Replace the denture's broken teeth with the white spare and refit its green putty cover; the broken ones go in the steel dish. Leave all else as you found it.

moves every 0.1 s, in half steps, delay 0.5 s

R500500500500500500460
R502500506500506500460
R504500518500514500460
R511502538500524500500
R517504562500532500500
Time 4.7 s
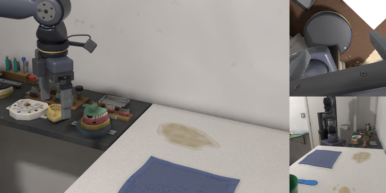C524 R450613485500600500556500417110e368541495

R524508579500536500500
R526512589502536500460
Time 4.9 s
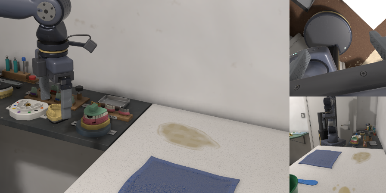C524 R450613485500600500555500417110e368541495

R526516593502536498460
R526520593502536498460
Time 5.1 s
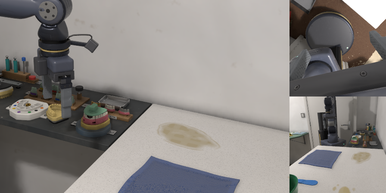C524 R451613486500600500551500414110e368541495

R526526595502536500460
R526530591502536500500
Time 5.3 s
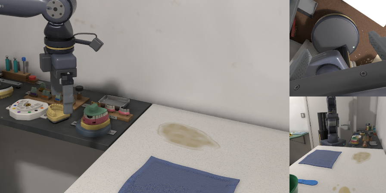C524 R453613495500600499538500407102e370541494

R526534589502536500500
R526538589502538500500
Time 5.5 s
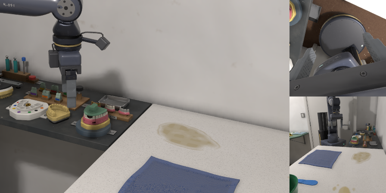C524 R455614502499600500528500404088e373541495

R524544579500536500500
R520546568500536498500
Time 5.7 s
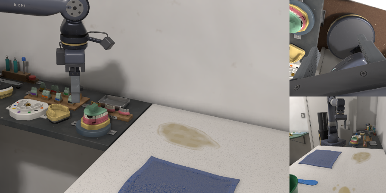C524 R459617515500600500511500401066e377541496

R513540548502532498500
R509530528502526500500
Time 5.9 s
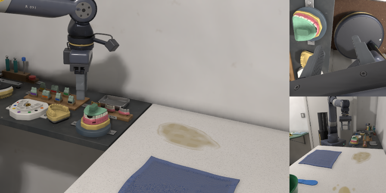C524 R461620522500600500502500400052e383542498

R504516512502518500500
R500506504
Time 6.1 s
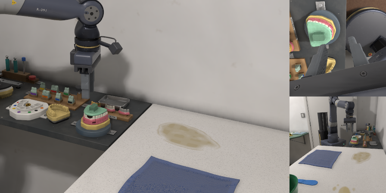C524 R463624532500600500488500401039e389543502

hold
hold
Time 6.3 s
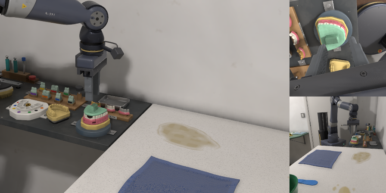C524 R466630541500600499471499404039e394545506

hold
hold
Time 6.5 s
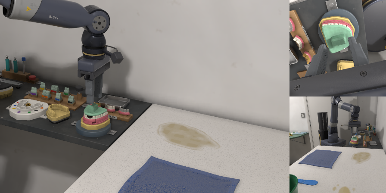C524 R467633544500600500463499407039e396546508

R500498498
hold
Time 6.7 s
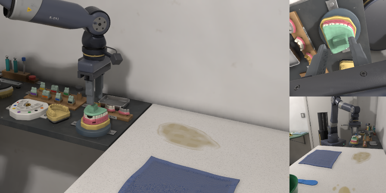C524 R467633544500600500461500408039e397546508

hold
R498500496
R496506494
R494512494
R496516496
R498518496
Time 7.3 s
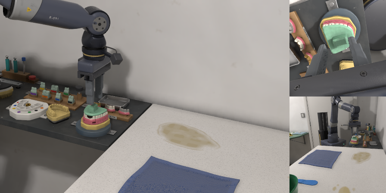C524 R467633544500600500461500408039e397546508

R498518498
R498512498
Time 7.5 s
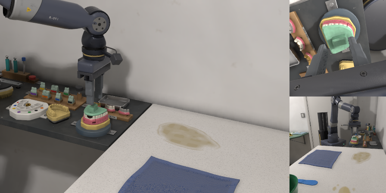C524 R467633543500600500461500408039e396546508

R500506498
R500504498
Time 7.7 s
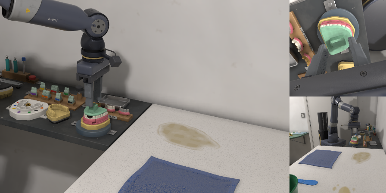C524 R466635543500600500461500408039e396546508

hold
hold
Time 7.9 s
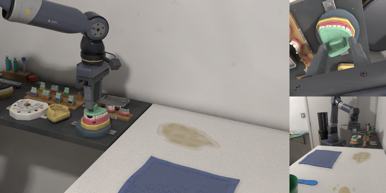C524 R466637543500600500461500408039e397546508

R500498500500500500481
hold
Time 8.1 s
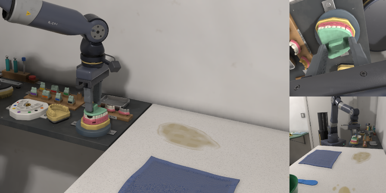C524 R466638543500600500461500408039e397546508

hold
hold
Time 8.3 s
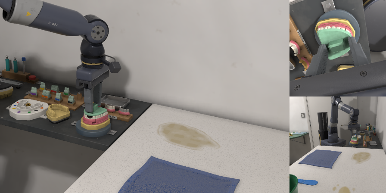C524 R466639543500600500461500408039e397546508

hold
hold
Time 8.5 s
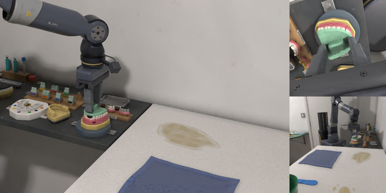C524 R466639543500600500461500408039e397546508

hold
R498496498500500500495
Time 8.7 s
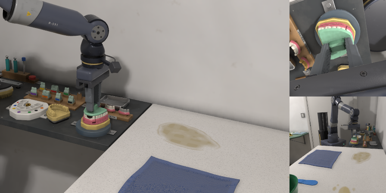C524 R466639543500600500461500408028e397546508

R498490498
R500480498
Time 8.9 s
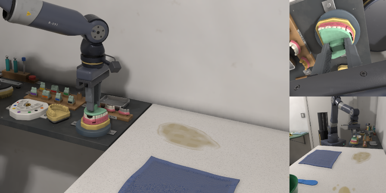C524 R466638543500600500461500408025e397546508

R504474498
R520480492
R540488481
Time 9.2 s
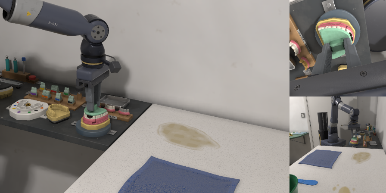C524 R466639543500600500461500408025e397546508

R563496471
R577504466
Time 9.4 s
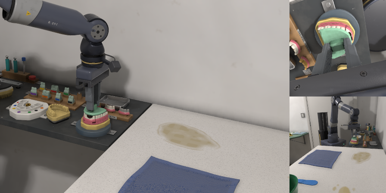C524 R466638543500600500461500408024e397546508

R583516464
R579526464
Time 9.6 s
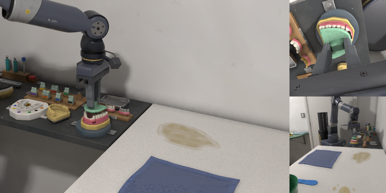C524 R466635543500600500461500408024e396546508

R571542466
R557552473
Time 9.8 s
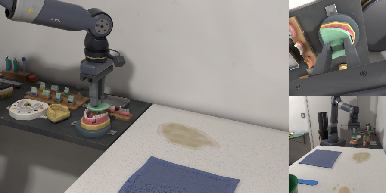C524 R470634541500600500461500408024e399546508

R534552485
R516542494
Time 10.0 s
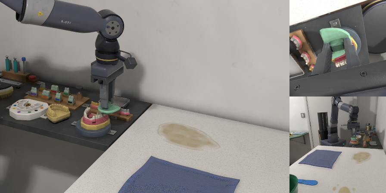C524 R479634537499600500461500408024e405549508

R504528498
R500516498
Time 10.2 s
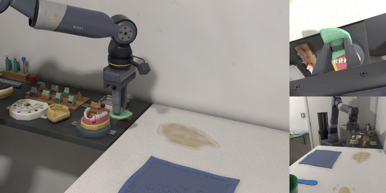C524 R487637534499600500461500408024e412552508

R498508498
R498504498500500500511
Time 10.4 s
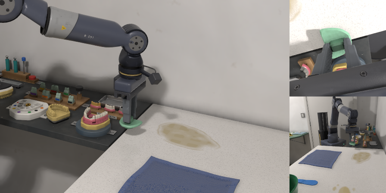C524 R494643531499600500462500408024e418556508

hold
hold
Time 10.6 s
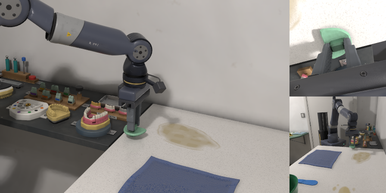C524 R496647530500600500461500408024e421558509

hold
R498498500
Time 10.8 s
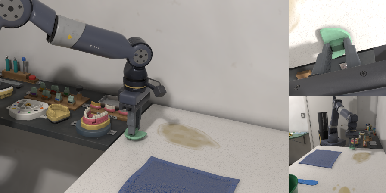C524 R496650530500600500461500408024e422558509

hold
hold
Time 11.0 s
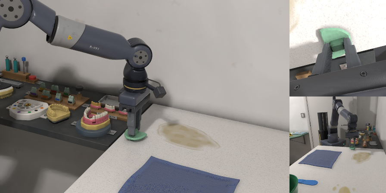C524 R496650530500600500461500408024e422558509

hold
R498486500
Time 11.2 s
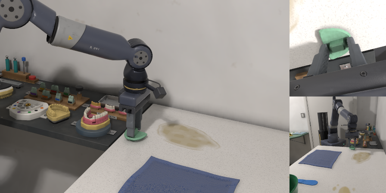C524 R496650530500600500461500408035e422559509

R496474500500500500497
R488462502
R474456505
R448456509
R426462514
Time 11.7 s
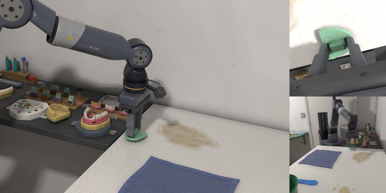C524 R496650530500600500461500408035e422559509

R412472518
R406486518
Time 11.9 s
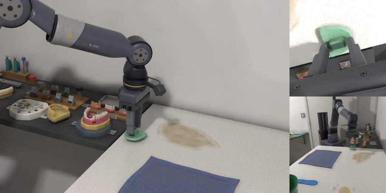C524 R496648530500600500461500408035e421558509

R414498516
R424504514
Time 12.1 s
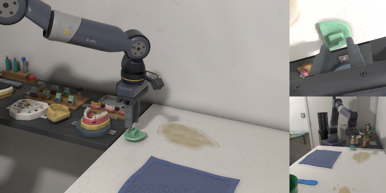C524 R494643531500600500462500408032e418556508

R448508511
R470506507
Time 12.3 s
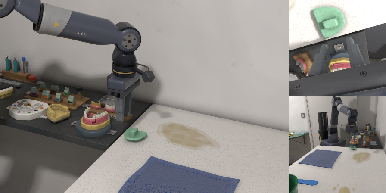C524 R486639532500600500461500408032e411552508

R486504502
hold
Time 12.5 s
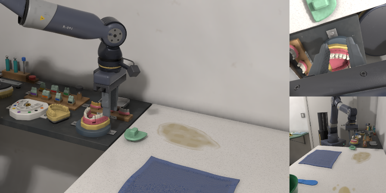C524 R476637534500600500462500408032e403548507

hold
R500498498
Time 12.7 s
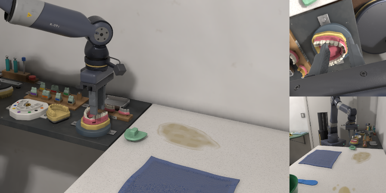C524 R468638536500600500461500408032e397546506

R500500498500500500495
R500508500
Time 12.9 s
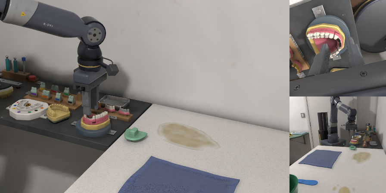C524 R464639537500600500461500408032e395545506

R500516500
R500522500
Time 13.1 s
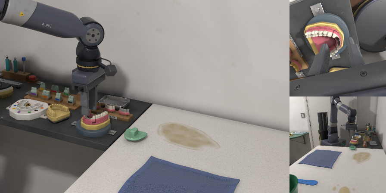C524 R464639537500600500461500408032e395545506

R500524500
R500520498
R500512498
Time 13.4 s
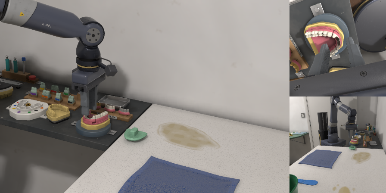C524 R464639537500600500461500408032e395545506

hold
hold
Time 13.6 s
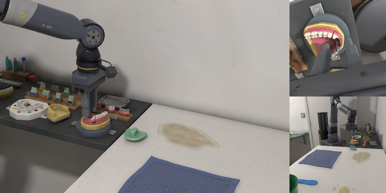C524 R464641537500600500461500408027e395545506

R500500500500500500483
hold
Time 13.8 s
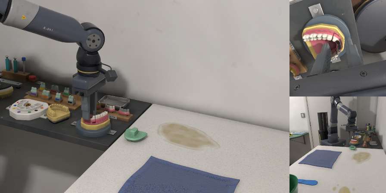C524 R464644537500600500461500408027e397545507

hold
hold
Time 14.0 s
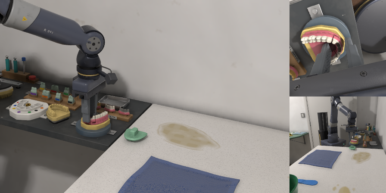C524 R464645537500600500461500408027e397546507

hold
R498500498500500500495
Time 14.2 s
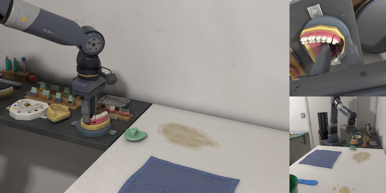C524 R464645537500600500461500408027e397546507

hold
hold
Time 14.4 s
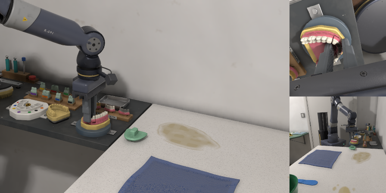C524 R464645537500600500461500408015e397546507

R498492498
R498484498
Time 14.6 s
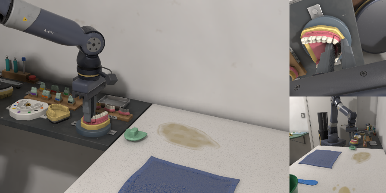C524 R464645537500600500461500408014e397546507

R500472500
R502464504
R509468530
R517480558502500498500
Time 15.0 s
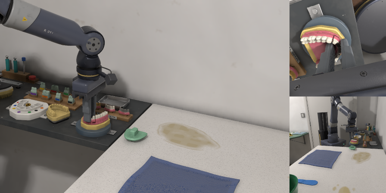C524 R464645537500600500461500408014e397546507

R524494579
R526498591
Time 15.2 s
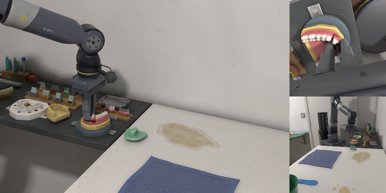C524 R464643537500600500461499408014e397545507

R528504597502500500500
R528510595504500500500
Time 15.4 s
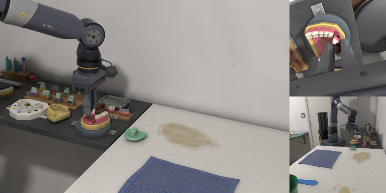C524 R464639538500600500461500408014e395545506

R528516593
R526522591504500498500
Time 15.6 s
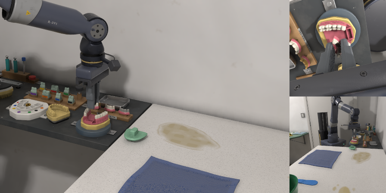C524 R466638543500600500461500408014e397546508

R524528583
R520532568
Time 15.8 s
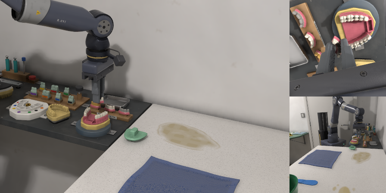C524 R470638556500600500461500408014e401548513

R513530546
R507522524502500498500
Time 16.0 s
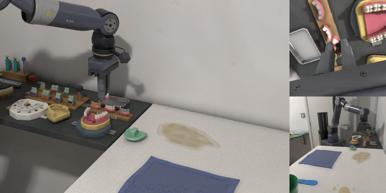C524 R473639566500600501461501408014e406552519

R502510508
R500502500502500500500
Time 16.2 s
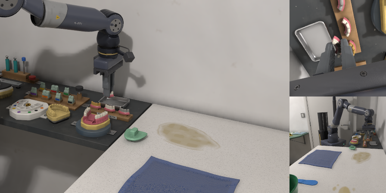C524 R475642576501600502461502408014e411556525

hold
hold
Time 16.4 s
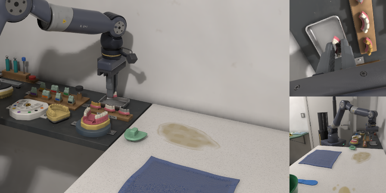C524 R478646583501600502461502408014e414561530

R498506496
R500514498
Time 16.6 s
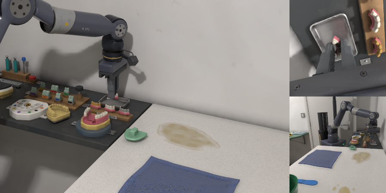C524 R478648586502600503461503408014e416563532

R500518498502500498500
R500518498
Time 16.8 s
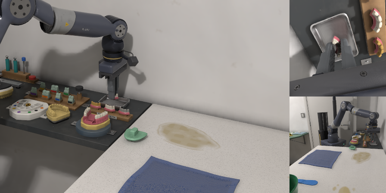C524 R478648586501600503461503408014e416563533

R498512498
R498506498502498500510
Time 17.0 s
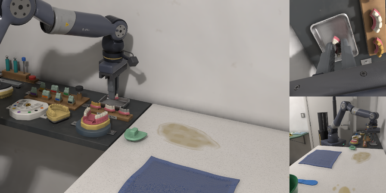C524 R478648586501600503461503408014e416563533

R498500498502498500508
R500498498
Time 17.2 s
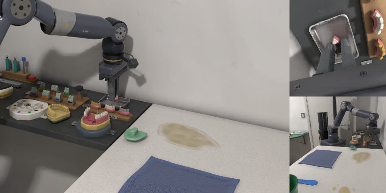C524 R478650586502600503461504408014e416563533

hold
hold
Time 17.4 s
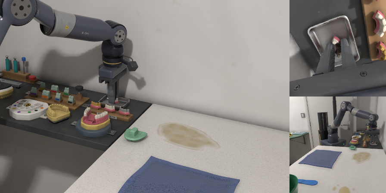C524 R478652586502600504461505408014e416563533

hold
hold
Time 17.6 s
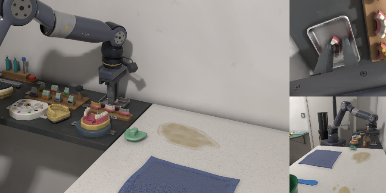C524 R478653586502600505462505408022e417564533

R498484498
R498468494500500500505
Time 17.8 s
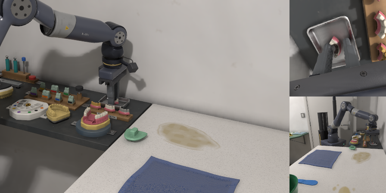C524 R478653586502600505462505408022e417564533

R495458474
R495458450498500500500
R490470430496500502500
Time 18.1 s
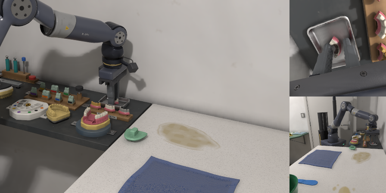C524 R478653586502600505462505408022e417564533

R490484420494500502500
R493498434494502502500
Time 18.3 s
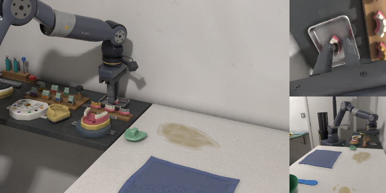C524 R478651586502600505462505408022e416563533

R495504460496500502500
R498504482496500502500
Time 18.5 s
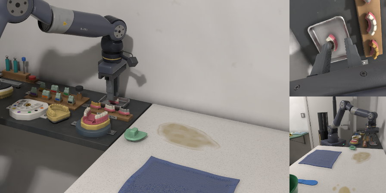C524 R478647584502600505462505408027e415561531

hold
R498500498500500500500
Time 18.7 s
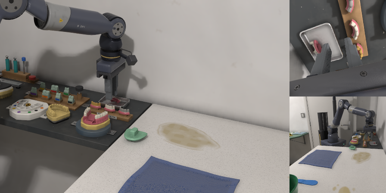C524 R477644574501600503462503408027e413558527

R498500500
hold
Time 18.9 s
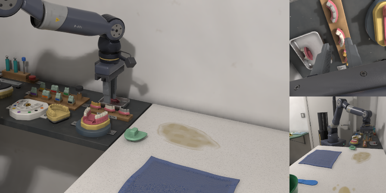C524 R476644568501600501462501408027e411556523

hold
R500506498
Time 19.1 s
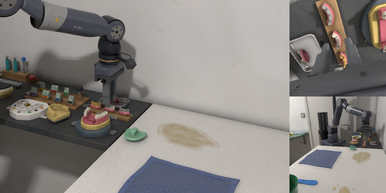C524 R476644567500600500462500408027e411556523

R502516500
R502524500
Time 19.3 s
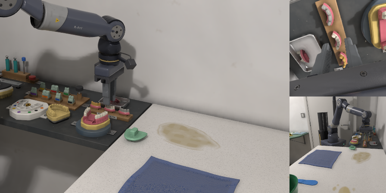C524 R476644567500600500462500408027e411556523

R500526498
R498520498
R498512498
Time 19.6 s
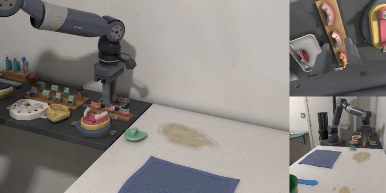C524 R476644567500600500462500408027e411556523

hold
hold
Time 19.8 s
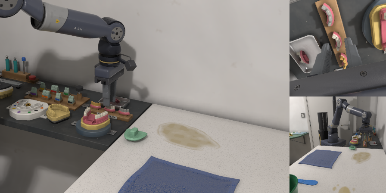C524 R476646567500600500462500408027e412556523

R500498498500500500483
hold
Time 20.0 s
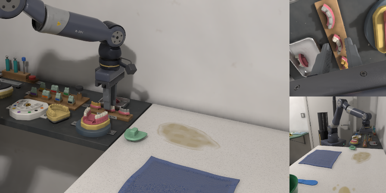C524 R477649567500600500462500408027e413557524

hold
hold
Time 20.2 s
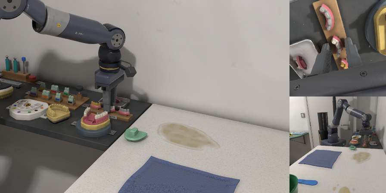C524 R476651567500600500462500408027e413557524

hold
R498500498500500500495
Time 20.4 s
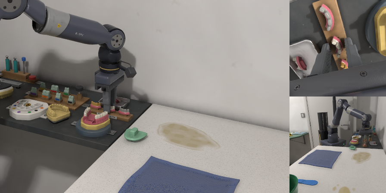C524 R476651567500600500462500408027e413557524

hold
hold
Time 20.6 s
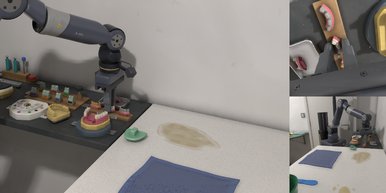C524 R477651567500600500462500408015e413557524

R500494498
R500488498
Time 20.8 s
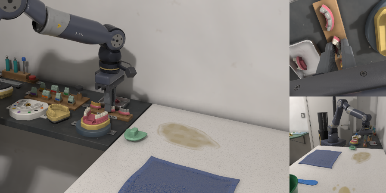C524 R476651567500600500462500408014e413557524

R500480500
R498472498
R494462488
R489454476
R479456452
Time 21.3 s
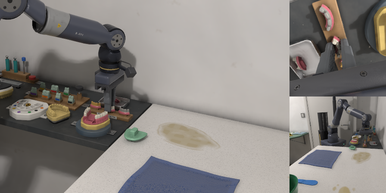C524 R476651567500600500462500408014e413557524

R470462429
R464474413
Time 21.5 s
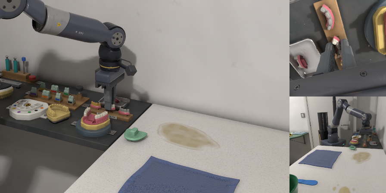C524 R477649567500600500462500408014e413557524

R462488411
R466502417
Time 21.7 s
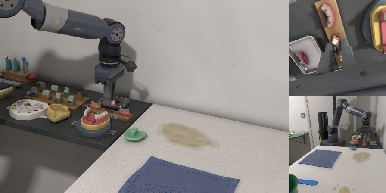C524 R476646567500600500462500408014e411556522

R470512429
R479514448
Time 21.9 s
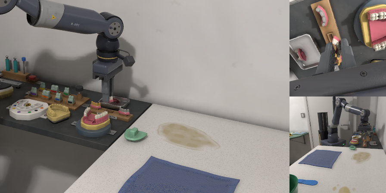C524 R474640562500600500462500408014e408553519

R487512470
R494508486
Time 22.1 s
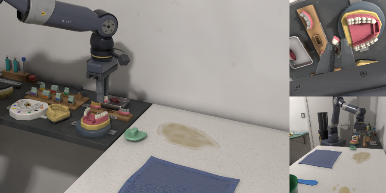C524 R471637553500600500462500408014e402549513

R498502496
hold
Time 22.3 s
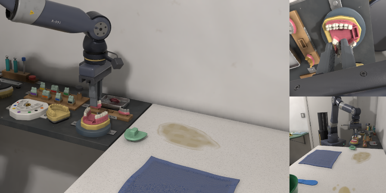C524 R467637544500600500462500408014e398546509

hold
R500502500
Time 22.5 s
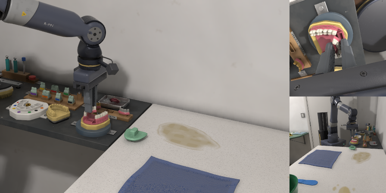C524 R464639538500600500462500408014e395545506

R500506500
R500510500
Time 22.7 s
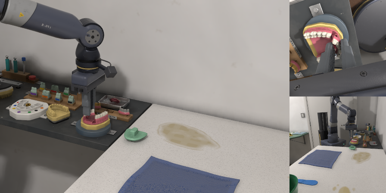C524 R464640536500600500462500408014e395545505

R500512500
R500510500
R500510502
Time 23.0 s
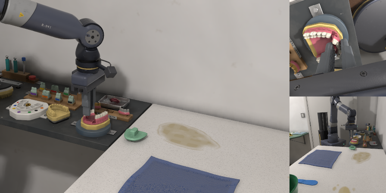C524 R464640536500600500462500408014e395545505

R502510502
R502510502
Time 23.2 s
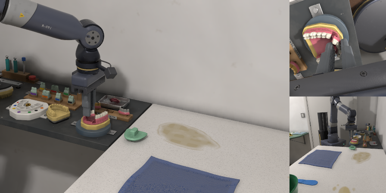C524 R464641536500600500462500408014e395545506

R500510500
R498510500
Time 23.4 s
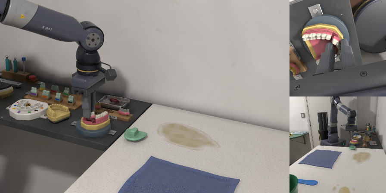C524 R464642537500600500462500408014e395545506

hold
R500504498
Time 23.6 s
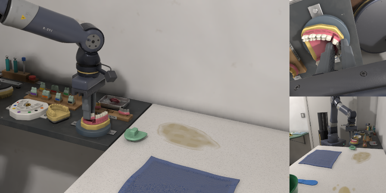C524 R464643537500600500462500408014e396545506

hold
R500500498
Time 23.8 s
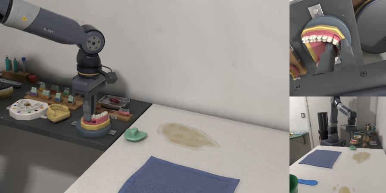C524 R464645537500600500462500408014e397546507

hold
hold
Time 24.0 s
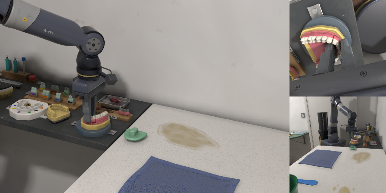C524 R464645537500600500462500408014e397546507

hold
hold
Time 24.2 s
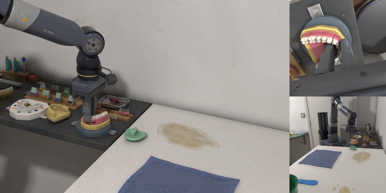C524 R464645537500600500462500408014e397546507

hold
R500500500500500500510
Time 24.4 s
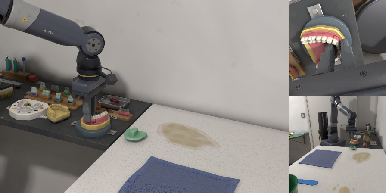C524 R464645537500600500462500408014e397546507

R500500500500500500509
hold
R498498498
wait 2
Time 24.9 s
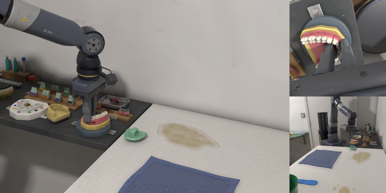C524 R464645537500600500462500408014e397546507

hold
hold
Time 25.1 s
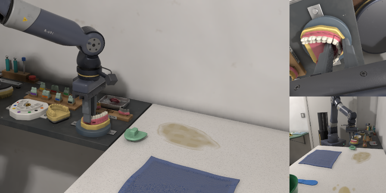C524 R464646537500600500462500408019e397546507

R500492500
R500484500
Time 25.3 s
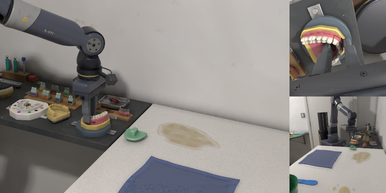C524 R464646537500600500462500408023e397546507

R500474498
R504468498500500500517
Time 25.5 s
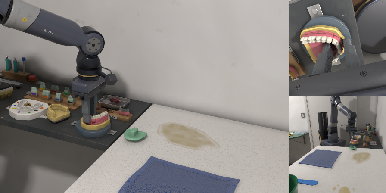C524 R464645537500600500462500408023e397546507

R532472491
R564482485
R588494480
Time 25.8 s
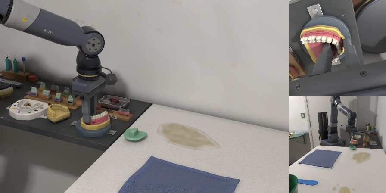C524 R464645537500600500462500408023e397546507

R600506478
R600518478
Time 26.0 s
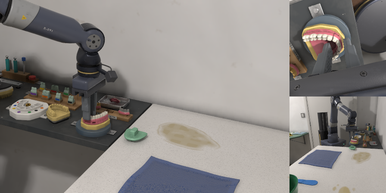C524 R464642537500600500462500408023e396545506

R586526480
R562528485
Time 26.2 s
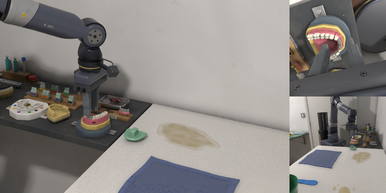C524 R465640537500600500462500408032e397546506

R532522491
R512512496
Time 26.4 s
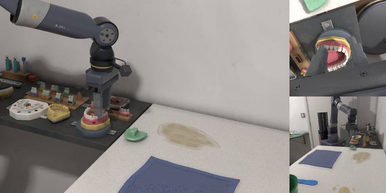C524 R476638535500600500462500408040e403548507

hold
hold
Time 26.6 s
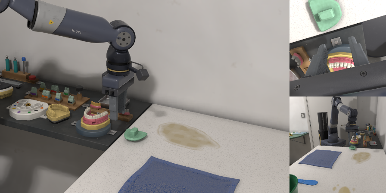C524 R487640532499600500462500408040e412552508

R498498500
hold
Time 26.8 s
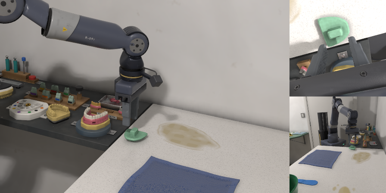C524 R494643531499600500462500408040e419556509

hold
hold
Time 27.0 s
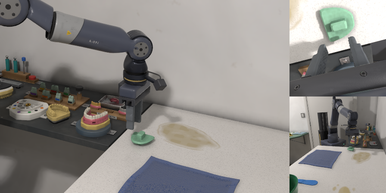C524 R496645530500600500462500408040e420557509

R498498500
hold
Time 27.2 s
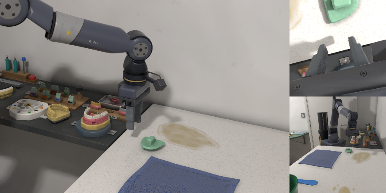C524 R496645530500600500462500408040e420557509

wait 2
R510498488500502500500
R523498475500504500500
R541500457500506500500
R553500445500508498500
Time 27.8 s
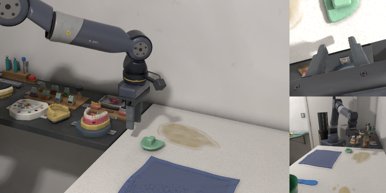C524 R496645531500600500462500408040e420557509

R547500453500506498500
R531498469500504500500
R514498484
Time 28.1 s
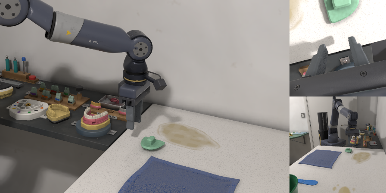C524 R497645530500600500461500408040e421558508

hold
hold
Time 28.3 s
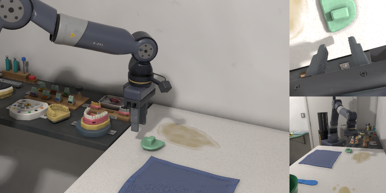C524 R500645527500600500460500408040e424559507

hold
R498508500500502500500
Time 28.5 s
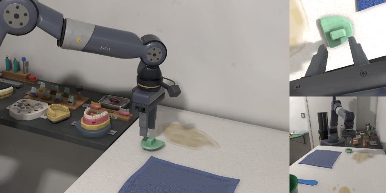C524 R507645520500600500457500410040e427562505

R496516502
R496522502500502500500
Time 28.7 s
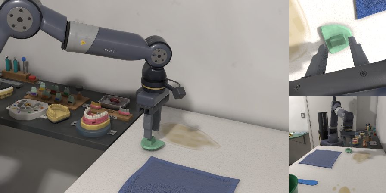C524 R509645518500600500456500410040e429563504

R498520500
R498518498500502500500
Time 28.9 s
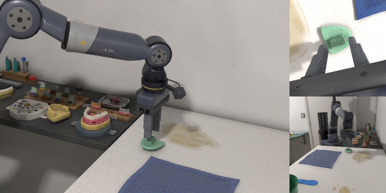C524 R509645518500600500456500410040e429563504

R500510498
hold
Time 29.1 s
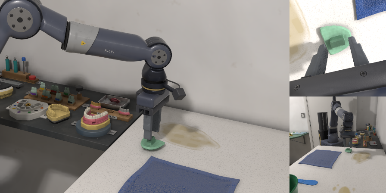C524 R509646518500600500455500410040e429563504

hold
R498498500502500498481
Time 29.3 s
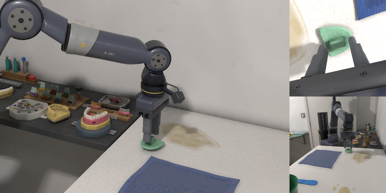C524 R508648519500600500455500411040e429564505

hold
R498498500500500500500
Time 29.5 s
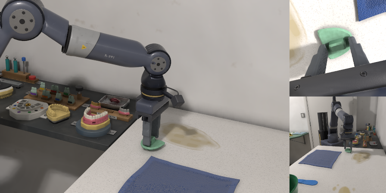C524 R508650518500600500454500411040e430564505

hold
hold
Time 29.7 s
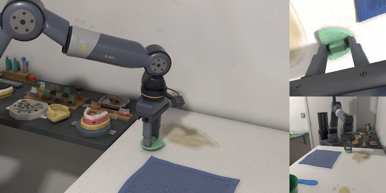C524 R509651518500600500454500411040e430564505

hold
hold
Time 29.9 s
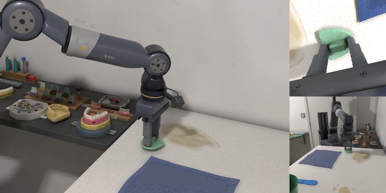C524 R509651519501600500454501411032e430564505

R498492498500500500494
R498482500
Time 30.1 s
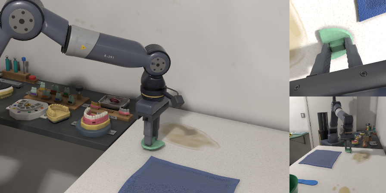C524 R509650519500600500454500411027e430564505

R492466502
R482450508500498500500
R458440523500496500500
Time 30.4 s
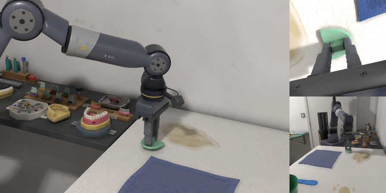C524 R509650519500600500454500411025e430564505

R433440537500496500500
R415452548500496500500
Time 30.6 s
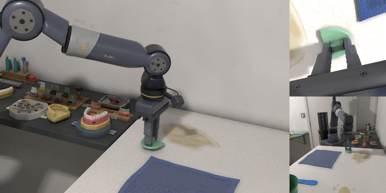C524 R508650519500600500454500411024e430564505

R405466554500496500500
R403482554500496500500
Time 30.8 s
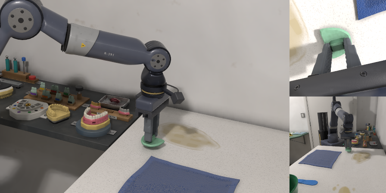C524 R508647519500600500454500411024e429563505

R403492554
R411502552502496502500
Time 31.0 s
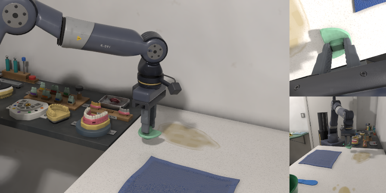C524 R504641521500600500456500410024e425560505

R417508548502496502500
R439510533500496502500
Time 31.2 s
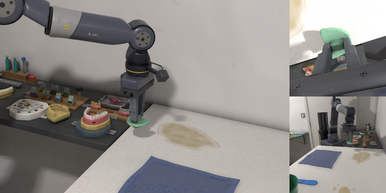C524 R495635526501600500457500410024e416554506

R460508521
R484504508
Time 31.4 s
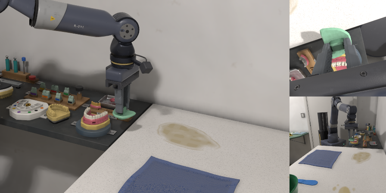C524 R488634531501600500458500409024e408550507

R496500502
hold
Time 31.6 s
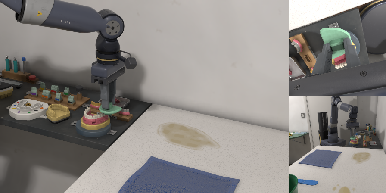C524 R475633538501600500460500409024e401547507

hold
hold
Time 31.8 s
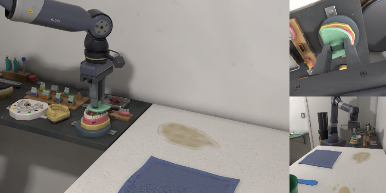C524 R468635542501600500461500408024e397546508

hold
hold
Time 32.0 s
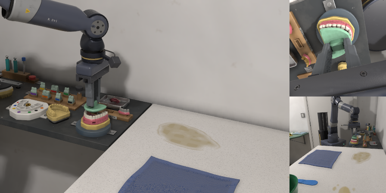C524 R466635543500600500461500408024e396546508

hold
R500502498
R500506498
R500508498
R500510498
R500510498
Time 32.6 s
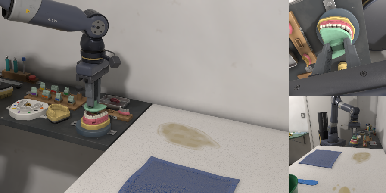C524 R466635543500600500461500408024e396546508

R498510498
R498508498
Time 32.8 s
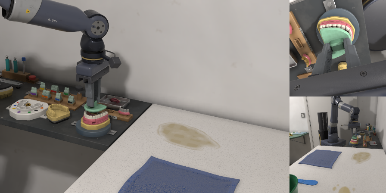C524 R466636543500600500461500408024e396546508

R500506500
R500498500
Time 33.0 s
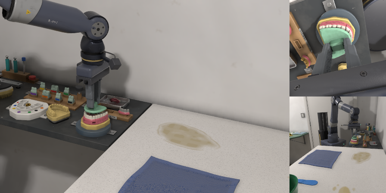C524 R466637543500600500461500408024e397546508

hold
hold
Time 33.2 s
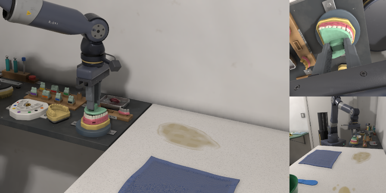C524 R466638543500600500461500408024e397546508

R498500498
hold
hold
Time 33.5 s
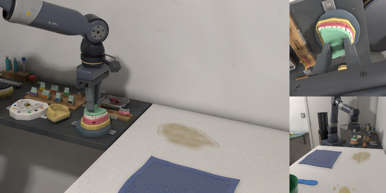C524 R466638543500600500461500408024e397546508

hold
R500500500500498500513
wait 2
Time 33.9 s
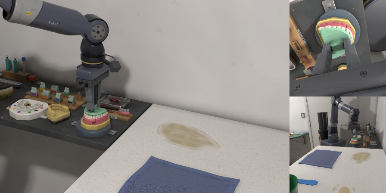C524 R466638543500600500461500408024e397546508

R500498498
R500492498500500498503
R500480498
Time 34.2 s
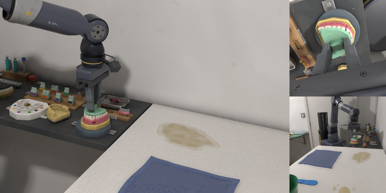C524 R466638543500600500461500408024e397546508

R498466496500500500520
R496452490
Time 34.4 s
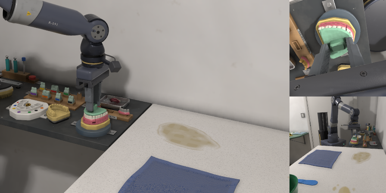C524 R466638543500600500462500408036e397546508

R492442482
R487438474
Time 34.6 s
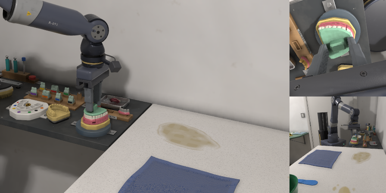C524 R466638543500600500462500408037e397546508

R487446474
R492460480
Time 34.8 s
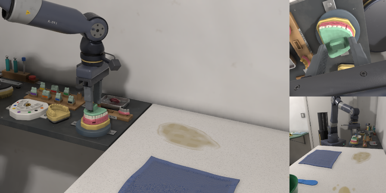C524 R466637543501600500462500408040e396546508

R496478490
R500492496
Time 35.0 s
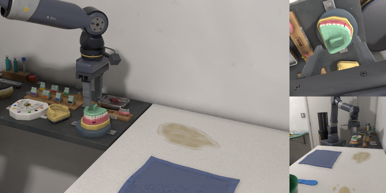C524 R466633542500600500462500408053e395545507

hold
hold
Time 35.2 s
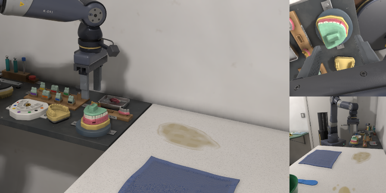C524 R465625540501600500462500407060e391544505

hold
hold
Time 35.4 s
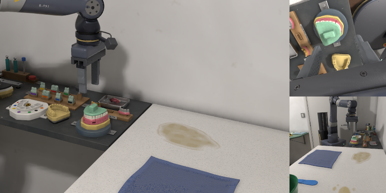C524 R464620537501600500462500408060e389543503

hold
hold
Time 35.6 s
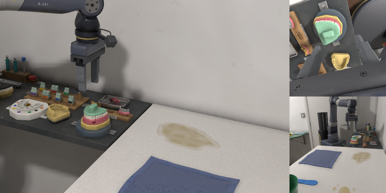C524 R464619537501600500462500408060e389543503

hold
hold
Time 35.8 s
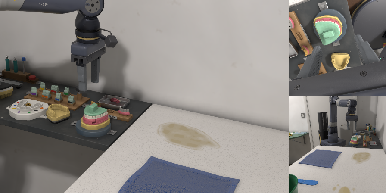C524 R464620537500600500462500408060e389543503

hold
hold
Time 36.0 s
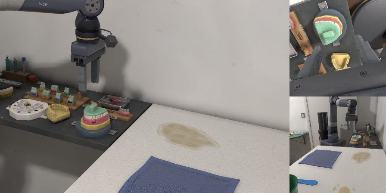C524 R464620537500600500462500408060e389543503

hold
hold
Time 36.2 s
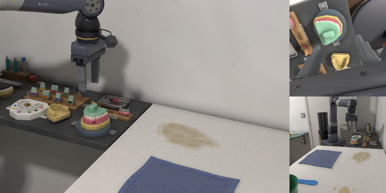C524 R464620537500600500462500408060e389543503

hold
hold
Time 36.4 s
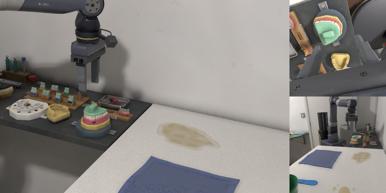C524 R464620537500600500462500408060e389543503

done
